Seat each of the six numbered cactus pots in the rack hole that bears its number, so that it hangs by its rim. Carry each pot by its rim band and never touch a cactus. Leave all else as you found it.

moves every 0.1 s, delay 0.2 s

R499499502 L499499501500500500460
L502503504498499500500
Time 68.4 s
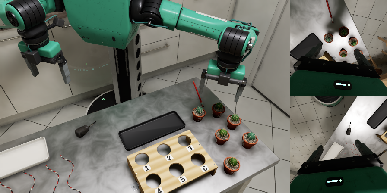C544 R420621390500600500594500467110e348592445 L559645393500600500594500467110e599629467

L507511509496497501500e501515516
L511519513495497502500e502520526
L515524516494497502500e502520534
L513522515494496502500e502515535
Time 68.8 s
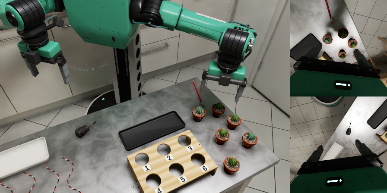C544 R419621390500600500594500467110e348591445 L561648395499600496595500470106e599633470

R499499501 L509517511495496501500e501511528
L505510506496497501500e500508517
Le500504506
hold
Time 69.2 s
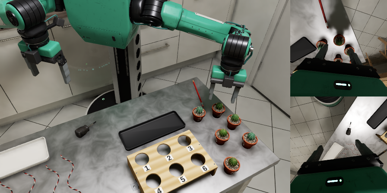C544 R419621391500600500594500467110e348591445 L566658400497599487597500475070e600641485

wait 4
L499498502
hold
L499498502
hold
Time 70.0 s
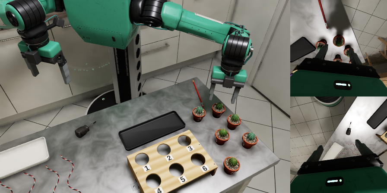C544 R420621390500600500594500467110e348592445 L566658400496599487597500475070e600642487

hold
L499511501
L499522501
L499524501
L499521502500500500494
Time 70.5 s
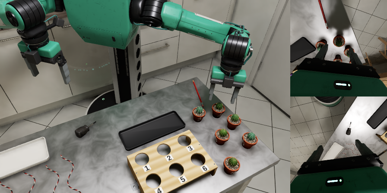C544 R419621390500600500594500467110e348592445 L566660400496599487597500475070e600643487

L499515502
L500508501
L500503501
hold
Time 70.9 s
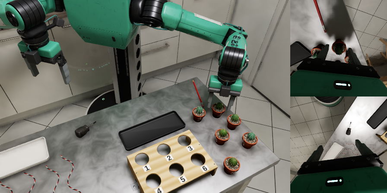C544 R419621390500600500594500467110e348592445 L566670400496599487597500475064e599645490

hold
L499498501499500500480
hold
hold
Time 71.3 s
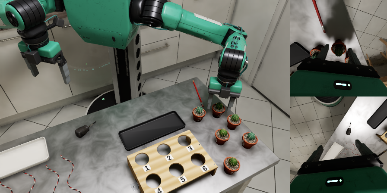C544 R419621390500600500594500467110e348592445 L566671400496599487597500475064e599645491

hold
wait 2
L500487501
L499473501
L495463497
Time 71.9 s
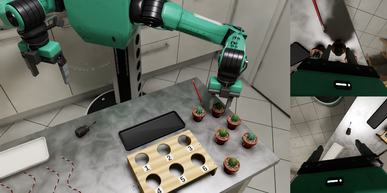C544 R419621390500600500594500467110e348592445 L566670400496599486597500475049e599646491

L490460490e505475474
L480466479
L471475469
L466485464
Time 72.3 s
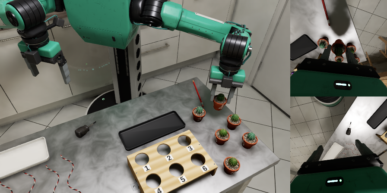C544 R419621391500600500594500467110e348592445 L563655397496599486597500475049e600640484

L465493462
L465497462
L464498462
L464498462499500500500
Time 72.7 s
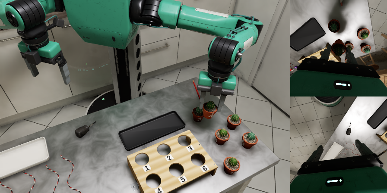C544 R419621390500600500594500467110e348592445 L548650380497599487597500475049e600621465

L464499461e475455457
L464499461e470461457
L464499462e466466458
L464498462e461466459
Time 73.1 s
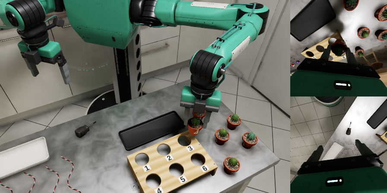C544 R419621390500600500594500467110e348592445 L532650362497599487597500475049e592600447

L464499461e457469460
L464499461e454473463
L465499462e451478464
L467498464
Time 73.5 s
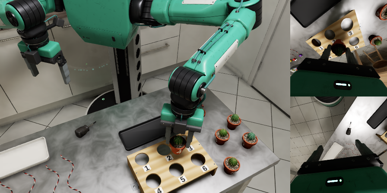C544 R419621390500600500594500467110e348591445 L517650344497599487597500475049e575585429

L470499467
L477501475
L485502484
L493501492
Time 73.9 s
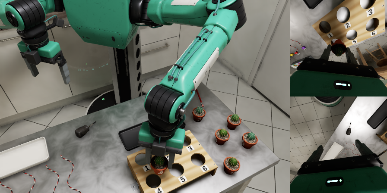C544 R419621390500600500594500467110e348591445 L502650329497599487597500475049e556578415

L498499499
hold
hold
L499506501500499500500
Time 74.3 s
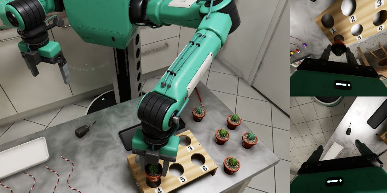C544 R420621390500600500594500467110e348591445 L500651325496599486597500475049e550579411

L499514502500498500500
L499517502500498500500
L500516502500498500500
L500515502500497500500
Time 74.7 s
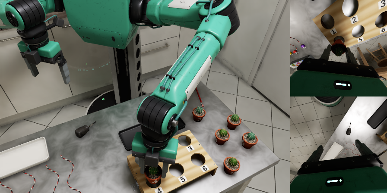C544 R419621390500600500594500467110e348591445 L499655325497599486597500477049e550580411

L499514502
L499513502500498501500
L500512501500498501500e494504496
L500507501e492498497
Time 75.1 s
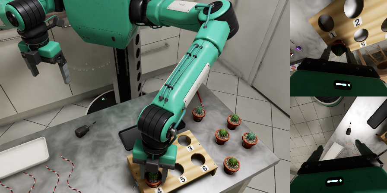C544 R420621390500600500594500467110e348591445 L499662326497599487598500480049e550582410

L499501501499499500517
hold
hold
hold
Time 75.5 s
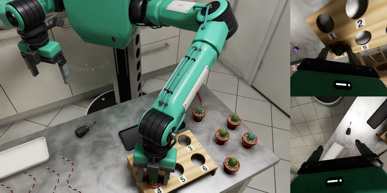C544 R419621390500600500594500467110e348591445 L499665325496599486598501482066e548582409

hold
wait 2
L499486502500500499504
L501475504
L508477515
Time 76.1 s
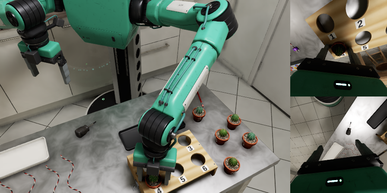C544 R419621390500600500594500467110e348591445 L500665325497599486598501482066e548582409

L517485528
L525492537
L529498544
L530500546
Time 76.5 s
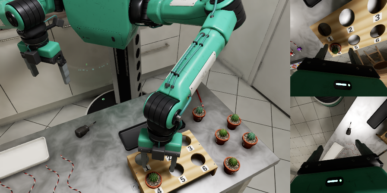C544 R419621390500600500594500467110e348591445 L505657334497599486598500482070e555577415

L530499546
L530500547
L530500548
L530500547
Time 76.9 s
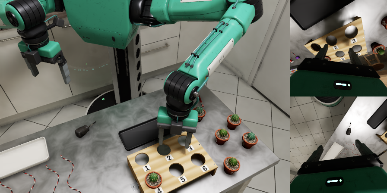C544 R419621390500600500594500467110e348591445 L518657353497599485598500482070e574579430

L530500547
L529500545
L528501544
L527502543e509584535
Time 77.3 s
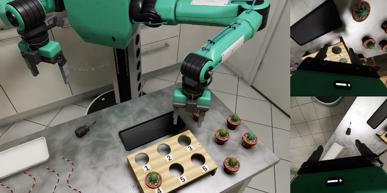C544 R420621391500600500594500467110e348592445 L531657374497599485598501482070e593597450

L526502540
L522502533
L515502523e499523519
L508501513
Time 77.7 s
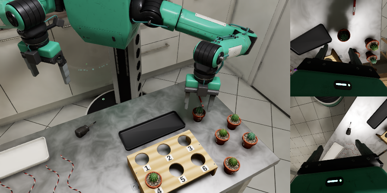C544 R419621390500600500594500467110e348592445 L543658391496599485598501482070e598634467

L503500505501500499500
hold
hold
L501508502e502496504
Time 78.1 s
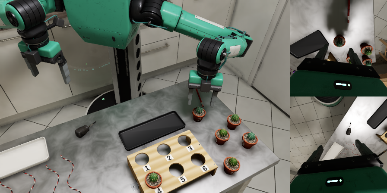C544 R420621390500600500594500467110e348592445 L546659395497599486598500482070e598641472

L501518502e503494508
L501522502e502498509
L500521502500501500494
L500515501
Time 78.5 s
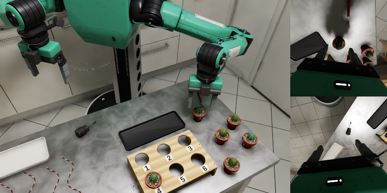C544 R420621391500600500594500467110e348592445 L546664395498599486598500482070e598640474

L500508501
hold
L499500502
L499499501500500500480
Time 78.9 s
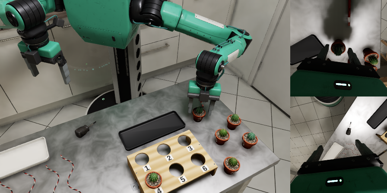C544 R419621390500600500594500467110e348591445 L547670395497599487598500482064e598641477

hold
hold
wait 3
L500487502
L499475501
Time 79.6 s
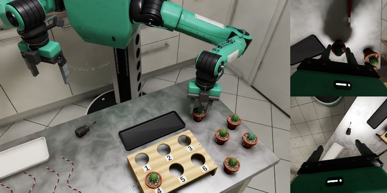C544 R419621390500600500594500467110e348591445 L546670395497599487598500482049e598641477

L496466497
L492462493
L484466483
L476474473
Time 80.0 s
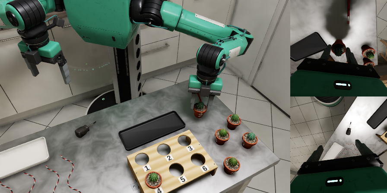C544 R420621391500600500594500467110e348591445 L546661395497599487598500482049e599638473

L471483468
L469491466499499500500
L469495466e481437464
L469498465
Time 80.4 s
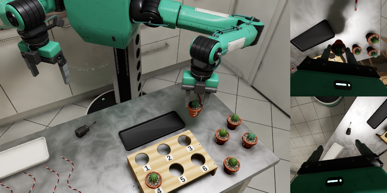C544 R419621390500600500594500467110e348591445 L536650384498599487598500482049e598615459

L468500465
L468499465
L470499467
L472500470
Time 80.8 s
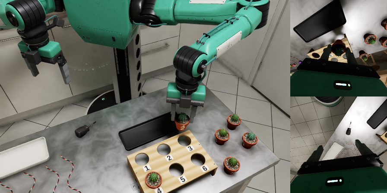C544 R419621390500600500594500467110e348592445 L523649368498599487598500482049e588590443

L479501477
L486501485
L493501493
hold
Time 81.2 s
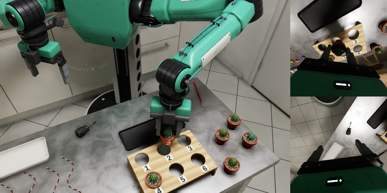C544 R419621390500600500594500467110e348592445 L511650354498599487598500482049e574579430

hold
hold
L499506502
L499513503500498500500
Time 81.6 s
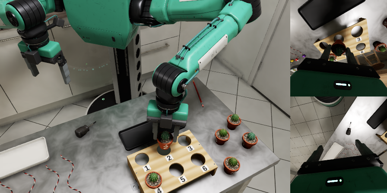C544 R420621390500600500594500467110e348591445 L509651352498599487598500482049e572578428

L499516503
L499516502500498500500e499508495
L499515501500497500500
L500515501
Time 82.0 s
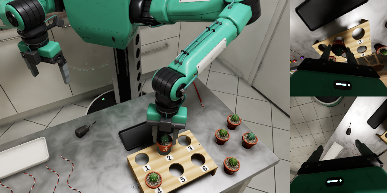C544 R419621390500600500594500467110e348592445 L509656353498599487599500484049e572579427

L500514501499498501500
L500512502499498501500
L500506502
L499502501500499500517
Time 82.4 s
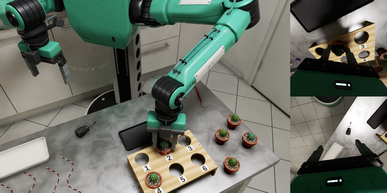C544 R419621390500600500594500467110e348591445 L509663352498599486599501488049e571582426

hold
hold
hold
hold
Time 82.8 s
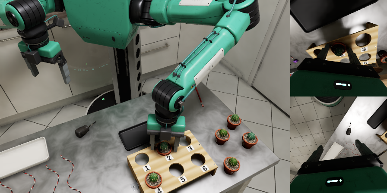C544 R419621390500600500594500467110e348591445 L509666352497599486599501489066e571582425

hold
L500486502500500500504
L502474502
L510471505
L521476508500500499500
L536485512
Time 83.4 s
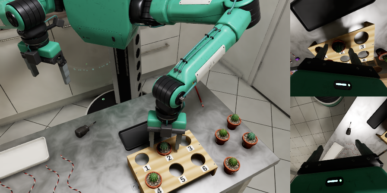C544 R419621390500600500594500467110e348591445 L509660352497599486599501489070e572581427

L547494515
L551499517
L551500517
L551500516
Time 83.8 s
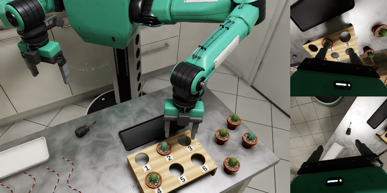C544 R419621390500600500594500467110e348591445 L524653357498599486599501489070e583586438

L551501516
L548503516
L542506514
L530509510
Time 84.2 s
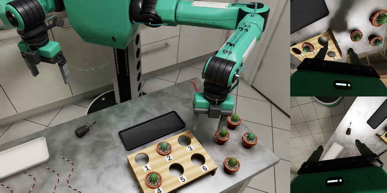C544 R419621390500600500594500467110e348592445 L547654364498599486599501489070e595604453

L519511507
L509506504
L502501502500500499500
hold
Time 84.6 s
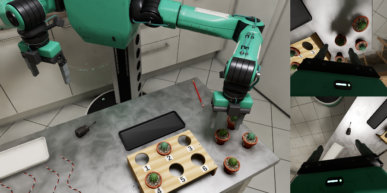C544 R420621390500600500594500467110e348592445 L561658368498599486599501489070e598620461

hold
L500508502e500496499
L501518502e501498502
L501523502
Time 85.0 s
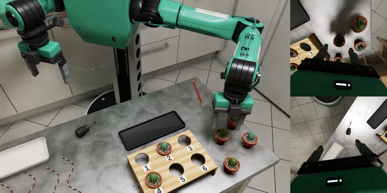C544 R419621390500600500594500467110e348592445 L562659368498599486599500489070e598620461

L500521502500500500494
L499514502
L499507501
L499503501
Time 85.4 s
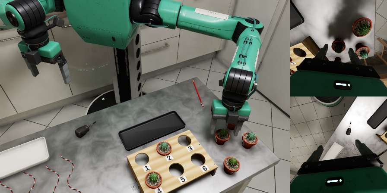C544 R420621390500600500594500467110e348592445 L562668368499599487599500489070e599621462

hold
hold
L500498502500500500480
hold
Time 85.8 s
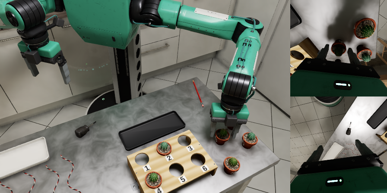C544 R419621390500600500594500467110e348592445 L562671368498599486599500489064e599621462

hold
hold
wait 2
L499487501
L499475501
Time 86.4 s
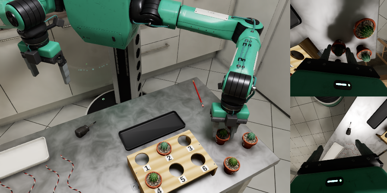C544 R419621390500600500594500467110e348592445 L562671368498599487599500489049e599621462

L496465498
L492460494
L482464485
L472473476
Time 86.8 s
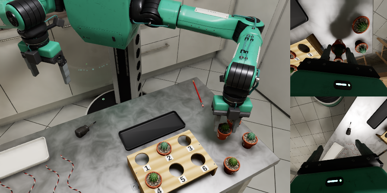C544 R420621391500600500594500467110e348592445 L561659367498599486599500489049e599619461

L467484470e478444464
L465493468499500500500e473452464
L466498469e470462464
L470499473
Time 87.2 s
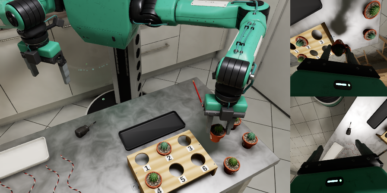C544 R419621390500600500594500467110e348592445 L549650356499599487599500489049e593598449

L476501479
L484501486
L492500494
hold
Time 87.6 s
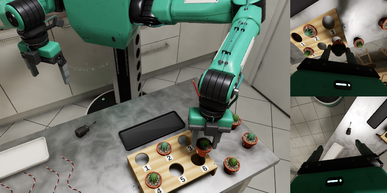C544 R419621390500600500594500467110e348592445 L537650344499599487599500489049e581585435

hold
hold
L499499501
L499503501
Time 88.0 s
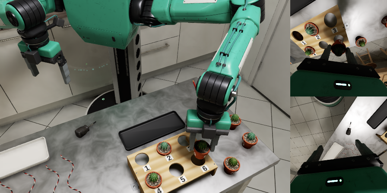C544 R420621391500600500594500467110e348592445 L536651343498599486599500489049e579584434

L499510501500499500500
L499515501500498500500
L500516501500498500500
L500515502500498500500
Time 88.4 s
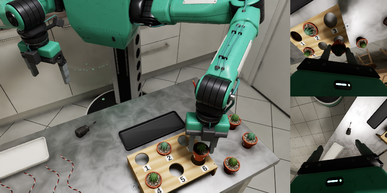C544 R419621390500600500594500467110e348592445 L536654343499599486600500490049e579584433

L499515502499498500500
L499514502499498500500
L500513502500497501500
L500509501
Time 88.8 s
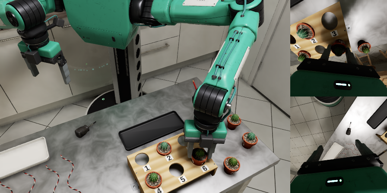C544 R420621390500600500594500467110e348592445 L536662343499599486600500493049e578586432

L500504501
L499500502500500500517
hold
hold
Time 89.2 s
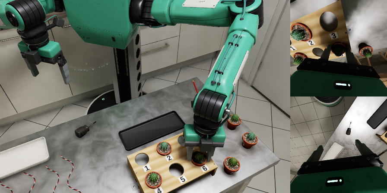C544 R419621390500600500594500467110e348592445 L536666343498599486600501496049e578587431

hold
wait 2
L499487501500500499504
L501475502
L511471506
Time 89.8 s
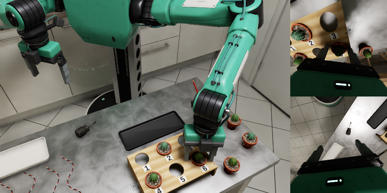C544 R419621390500600500594500467110e348592445 L536665343499599487600501496066e578587431

L523475512
L535484517
L544493520
L547499521
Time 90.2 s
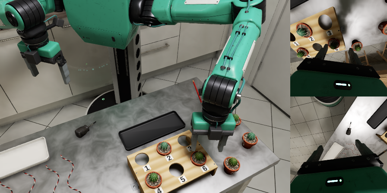C544 R419621391500600500594500467110e348592445 L543654346499599486600500496070e582586436

L547500522
L546500522
L546501521
L544503520
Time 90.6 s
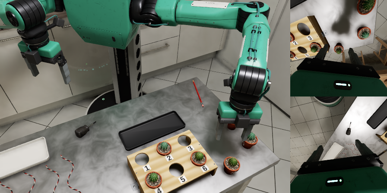C544 R420621390500600500594500467110e348592445 L564654355499599486600501496070e593599450

L539506519e506536517
L528509514e503523512
L517510509e502511509
L508506505
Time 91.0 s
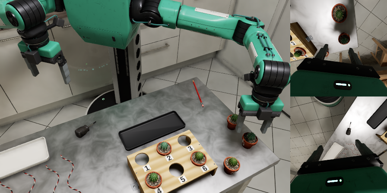C544 R420621390500600500594500467110e348592445 L582656363498599486600501496070e598619460

L502501502500500499500
L500498501
hold
L500500502
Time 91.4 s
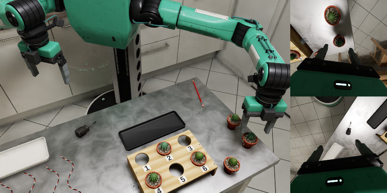C544 R419621390500600500594500467110e348592445 L585659364499599486600500496070e599623463

L500509502
L500518502
L500521501
L500520502500500500494
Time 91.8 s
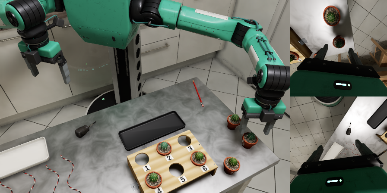C544 R419621390500600500594500467110e348592445 L585662364500599486600500496070e599623463

L500514502
L499508501
hold
hold
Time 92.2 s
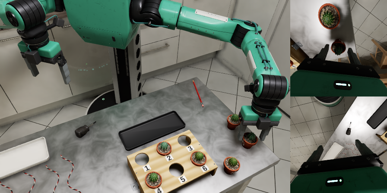C544 R419621390500600500594500467110e348592445 L586670364499599486600500496064e599625464

L500498502499500500480
hold
hold
hold
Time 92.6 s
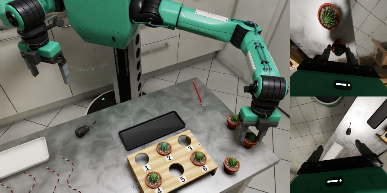C544 R419621390500600500594500467110e348592445 L586670364500599486600500496049e599626464

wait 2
L499487501
L499475501
L497464501
L493458499
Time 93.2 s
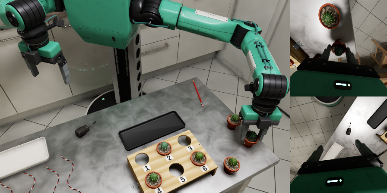C544 R420621390500600500594500467110e348592445 L586667364499599486600500496049e599626464

L484458495
L474461490
L465471486
L459481484500500500500
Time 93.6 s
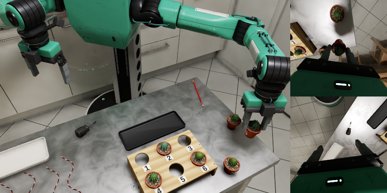C544 R420621391500600500594500467110e348592445 L581650362500599486600500496049e598619460

L456490483e485457475
L455496482e482462475
L454499481e478467471
L455499482e475470470
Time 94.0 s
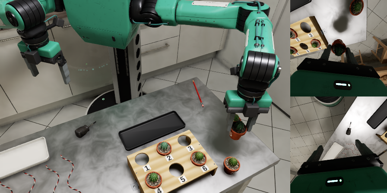C544 R419621390500600500594500467110e348592445 L562643354500599486600499496049e594600451

L454499482
L453498482
L454499482
L455501482
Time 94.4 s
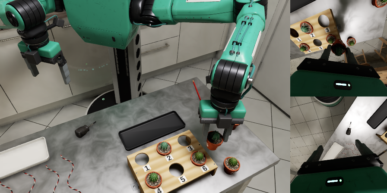C544 R419621390500600500594500467110e348592445 L542644345500599487600499496049e584586439

L458506483
L464510485
L475513490
L487513496
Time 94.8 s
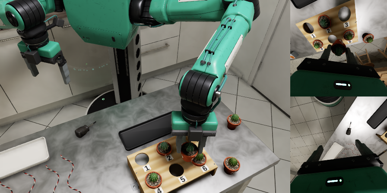C544 R419621390500600500594500467110e348592445 L523646337500599487600499496049e570578427

L495507500
L499501501
hold
hold
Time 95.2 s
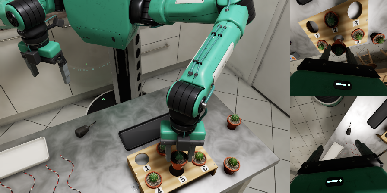C544 R420621390500600500594500467110e348592445 L518651334499599486600500496049e564578422

L499506501500499500500
L498514501500498500500
L499517501500498500500
L500516502500498500500
L500515502499497500500
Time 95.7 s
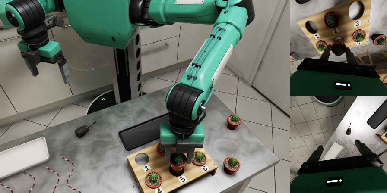C544 R419621390500600500594500467110e348592445 L518654334500599486600500497049e564579421

L499514502
L499513501500498501500e493501494
L499512501500498501500e492499494
L499506501
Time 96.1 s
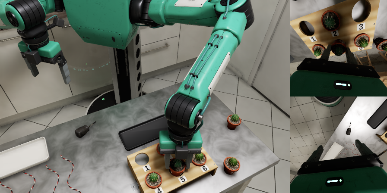C544 R420621390500600500594500467110e348592445 L518662334500599486600500500049e564581420

L500502502500499500517
hold
hold
hold
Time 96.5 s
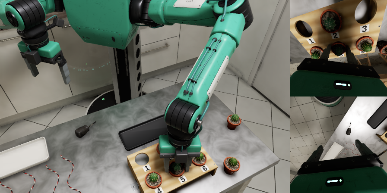C544 R419621390500600500594500467110e348591445 L518666334499599486600501503061e562580419

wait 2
L499488502500503499504
L500477502500506499500
L505471502500507500500
L514473503500506500500
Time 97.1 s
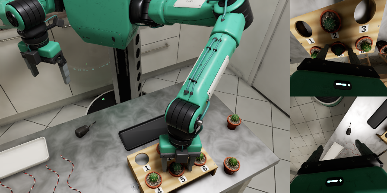C544 R419621390500600500594500467110e348591445 L518664334500599486600500501070e562580419

L528483505500506500500
L540493507500507500500
L545498507500506500500
L545499507500506499500
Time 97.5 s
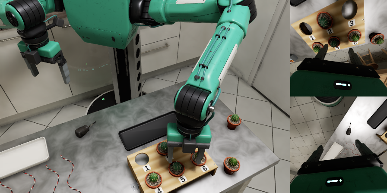C544 R419621391500600500594500467110e348591445 L525654335498599486600500491070e568578424

L545499507500506499500
L544500507500506500500
L542504507500507500500
L537506507500506499500
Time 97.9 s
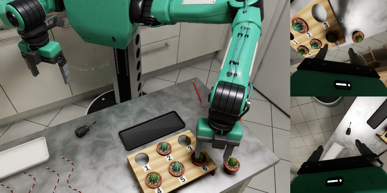C544 R420621390500600500594500467110e348592445 L545654338497599486598500481070e578584432

L526508505500506499500
L515509503500506499500
L506505502
L501501502
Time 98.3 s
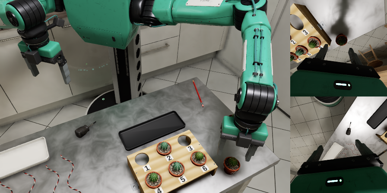C544 R420621391500600500594500467110e348592445 L561657340496599487596500472070e584590438

L499499502499500500500
hold
L500498502500500500500
L500500501
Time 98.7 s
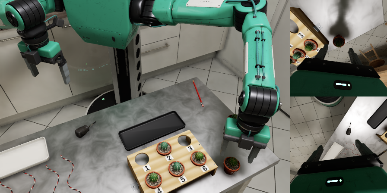C544 R419621390500600500594500467110e348592445 L563659340496599487595500469070e585591438

L499508502
L499516502
L500521502
L500520502500500500494
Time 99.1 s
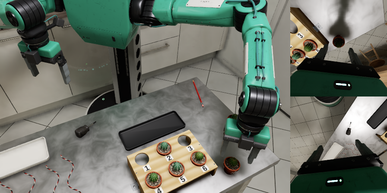C544 R419621390500600500594500467110e348592445 L563660340496599487595500469070e585591438

L500515502
L499508501
hold
hold
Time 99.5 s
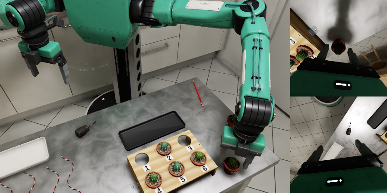C544 R419621390500600500594500467110e348592445 L563669340496599487595500469064e584593437

L500498502500500500480
hold
hold
hold
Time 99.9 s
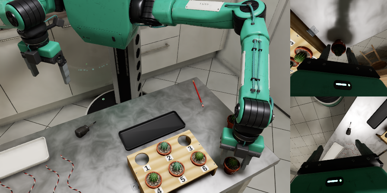C544 R419621390500600500594500467110e348592445 L563670340496599487595500469049e584593436

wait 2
L499488502
L499477502
L497466503
L493461505
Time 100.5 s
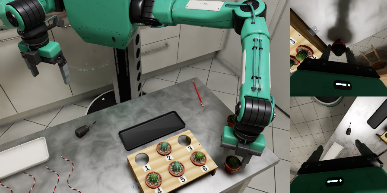C544 R420621390500600500594500467110e348592445 L563667340496599487595500469049e584593437

L483462510
L474468516e503497506
L467478521e503499505
L463487523
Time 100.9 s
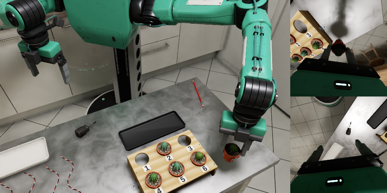C544 R419621390500600500594500467110e348592445 L558652343496599487595500469049e585589440

L460494524
L460498524
L462501523
L466502521
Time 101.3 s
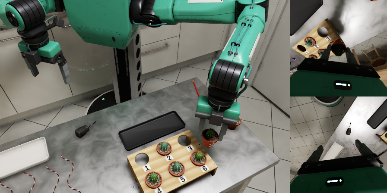C544 R419621390500600500594500467110e348592445 L541648353497599487595499469049e587589443

L475504516
L484506511
L492504506
L497500503
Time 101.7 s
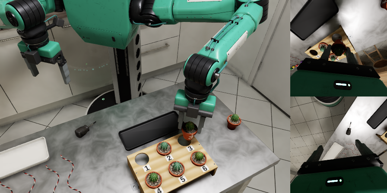C544 R419621390500600500594500467110e348592445 L529649360496599487595499469049e586587442

hold
hold
L500506501
L500514501500498500500
L500517501
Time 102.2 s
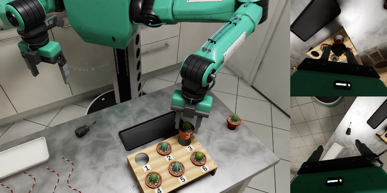C544 R419621390500600500594500467110e348592445 L527650361496599487595500469049e586587442

L499516501499498501500
L499514501499497501500
L499514502e498505495
L499514502500498500500
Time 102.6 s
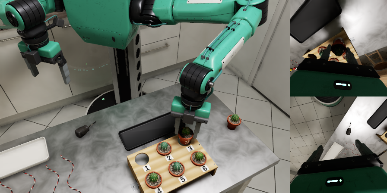C544 R419621390500600500594500467110e348592445 L527658361496599487596500471049e586588441

L500512502500498500500
L500507501500499500500
L499502501500499500517
hold
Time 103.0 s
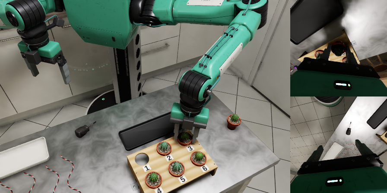C544 R419621390500600500594500467110e348592445 L527665361496599487597501475049e586590440

hold
hold
hold
hold
L500486502500500500504
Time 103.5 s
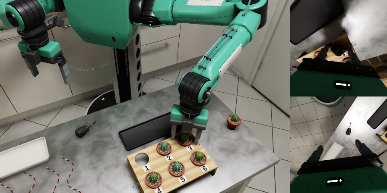C544 R419621390500600500594500467110e348592445 L527666361496599487597501475066e586590440

L502475502
L511472507
L524476513
L536485519
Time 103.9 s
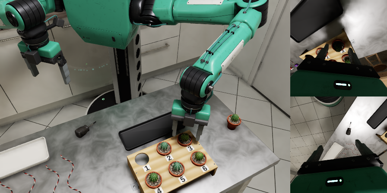C544 R419621390500600500594500467110e348592445 L528659361496599487597501475066e586589441

L544494523
L547499524
L548500524500500499500e511566530
L547500524e504559527
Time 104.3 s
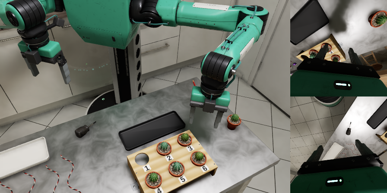C544 R420621391500600500594500467110e348592445 L545653370495599487597501475070e596605454

L547501525e500549525
L545503523e499538524
L541507521e501522524
L529510515e502510519
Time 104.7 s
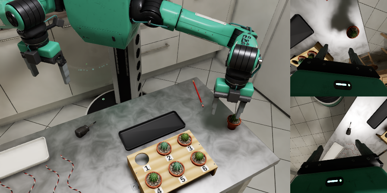C544 R419621390500600500594500467110e348592445 L566654380495599486597501475070e598633467

L517510510e502502513
L508506505e502498507
hold
L500499501
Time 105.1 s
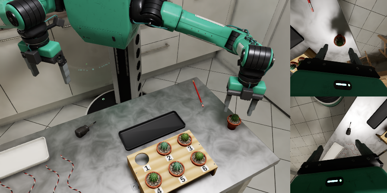C544 R420621390500600500594500467110e348592445 L577658385496599486597501475070e598641476

hold
L500501502
L500509502
L499518502
L499522502
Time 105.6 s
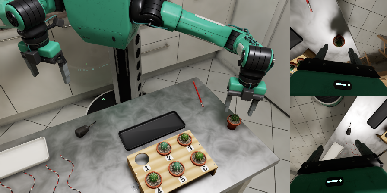C544 R419621390500600500594500467110e348592445 L577659385496599487597500476070e599640477

L499520501500501500494
L500514501
L500508502
L499503502
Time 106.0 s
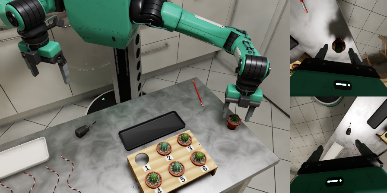C544 R419621390500600500594500467110e348592445 L577668385496599487597500475066e598643479

hold
hold
L499498501499500499480
hold
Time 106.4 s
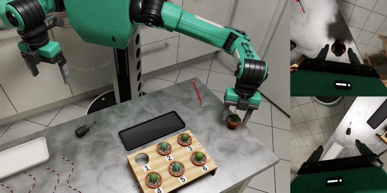C544 R419621390500600500594500467110e348592445 L577671385496599487597500475064e598644480

L500499501500500500500
hold
hold
hold
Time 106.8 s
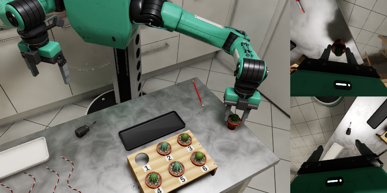C544 R419621390500600500594500467110e348592445 L577670385497599486597500475049e598644480

L499486501
L499473501
L496461500
L491455498
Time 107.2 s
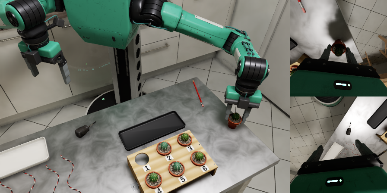C544 R420621390500600500594500467110e348592445 L577667385497599486597500475049e598644479

L480456492e503468476
L469462486e503460474
L459474482
L454485480
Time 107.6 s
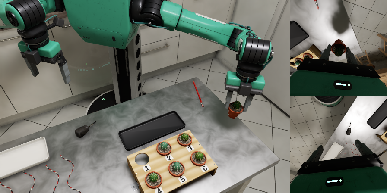C544 R420621391500600500594500467110e348592445 L571649382497599487597500475049e599635472

L451493478
L451497478
L451499478
L450499478
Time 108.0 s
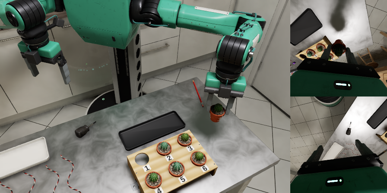C544 R419621390500600500594500467110e348592445 L551643372498599487597499475049e598615459

L450498478e474456465
L450498478
L450499478
L450499477
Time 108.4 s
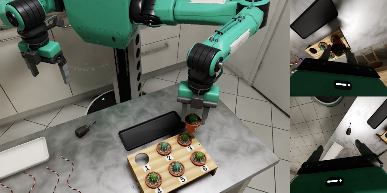C544 R419621390500600500594500467110e348592445 L529643362497599487597499475049e590593445

L450500477
L451501478
L454505479e460490468
L460509482e464497472
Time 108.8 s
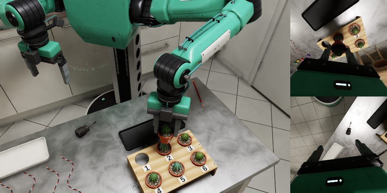C544 R419621390500600500594500467110e348592445 L507644351497599487597500475049e573579429

L473513488e474501480
L485514493e485505487
L494508498
L499502501499499500500
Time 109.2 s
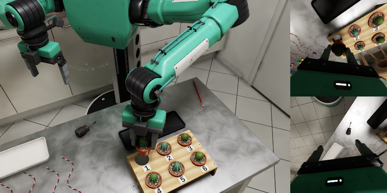C544 R419621390500600500594500467110e349592445 L492649344497599487597500474049e558576418

hold
hold
L499506501
L498514501500499500500e492500495
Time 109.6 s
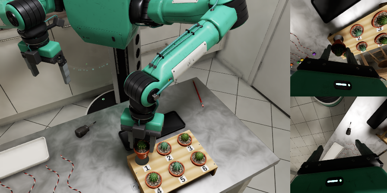C544 R420621391500600500594500467110e348591445 L491651344497599486597500475049e557576417

L498517501500498500500e490497495
L499515501500497501500e492499495
L500514502500497501500
L500515502500498500500
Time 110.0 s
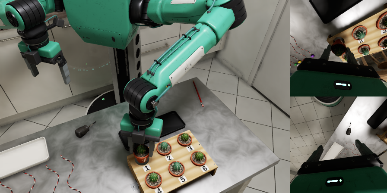C544 R419621390500600500594500467110e349592445 L491657343497599486597500477049e555576416

L500514501500498500500
L499512501500498500500
L499507502
L500503502500500500517
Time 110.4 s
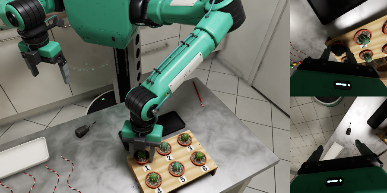C544 R420621390500600500594500467110e349591445 L491664343497599487598501481049e554577414

hold
hold
hold
hold
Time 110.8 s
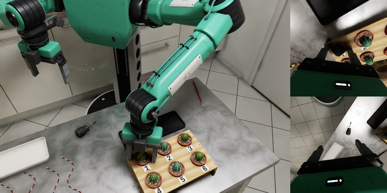C544 R419621390500600500594500467110e348591445 L491666344497599487598501481066e554578414

hold
L499486501499500500504
L499473502
L500462503
L500456505500500500520
L500455515
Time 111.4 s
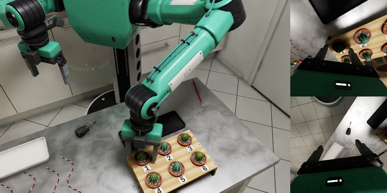C544 R419621390500600500594500467110e348591445 L491660344497599486598501481070e555576415

L501458527500500500520
L503467538
L504478546e522497520
L504489548e523503519
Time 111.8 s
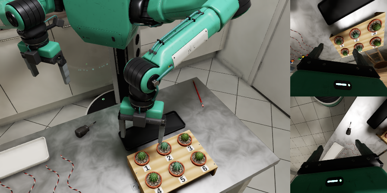C544 R419621390500600500594500467110e348591445 L491642350496599486598501481110e559569422

L503495544e519504516
L502498536e514504512
L502500526
L501500514
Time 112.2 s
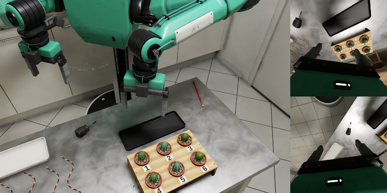C544 R420621391500600500594500467110e349592445 L493635369496599485598501481110e570569432

hold
hold
L499499501
hold
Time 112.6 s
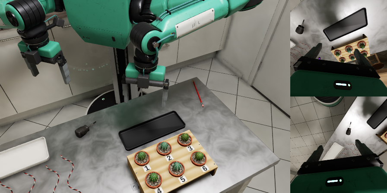C544 R419621390500600500594500467110e349592445 L494635376496599486598501482110e573570435

hold
hold
hold
hold
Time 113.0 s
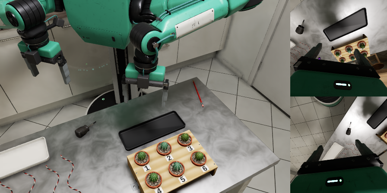C544 R419621390500600500594500467110e349592445 L494636376496599486598501482110e573570435

hold
hold
hold
hold
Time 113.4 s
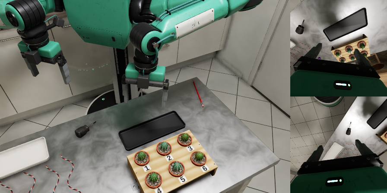C544 R419621390500600500594500467110e349592445 L494636376496599486598501482110e573570435

done
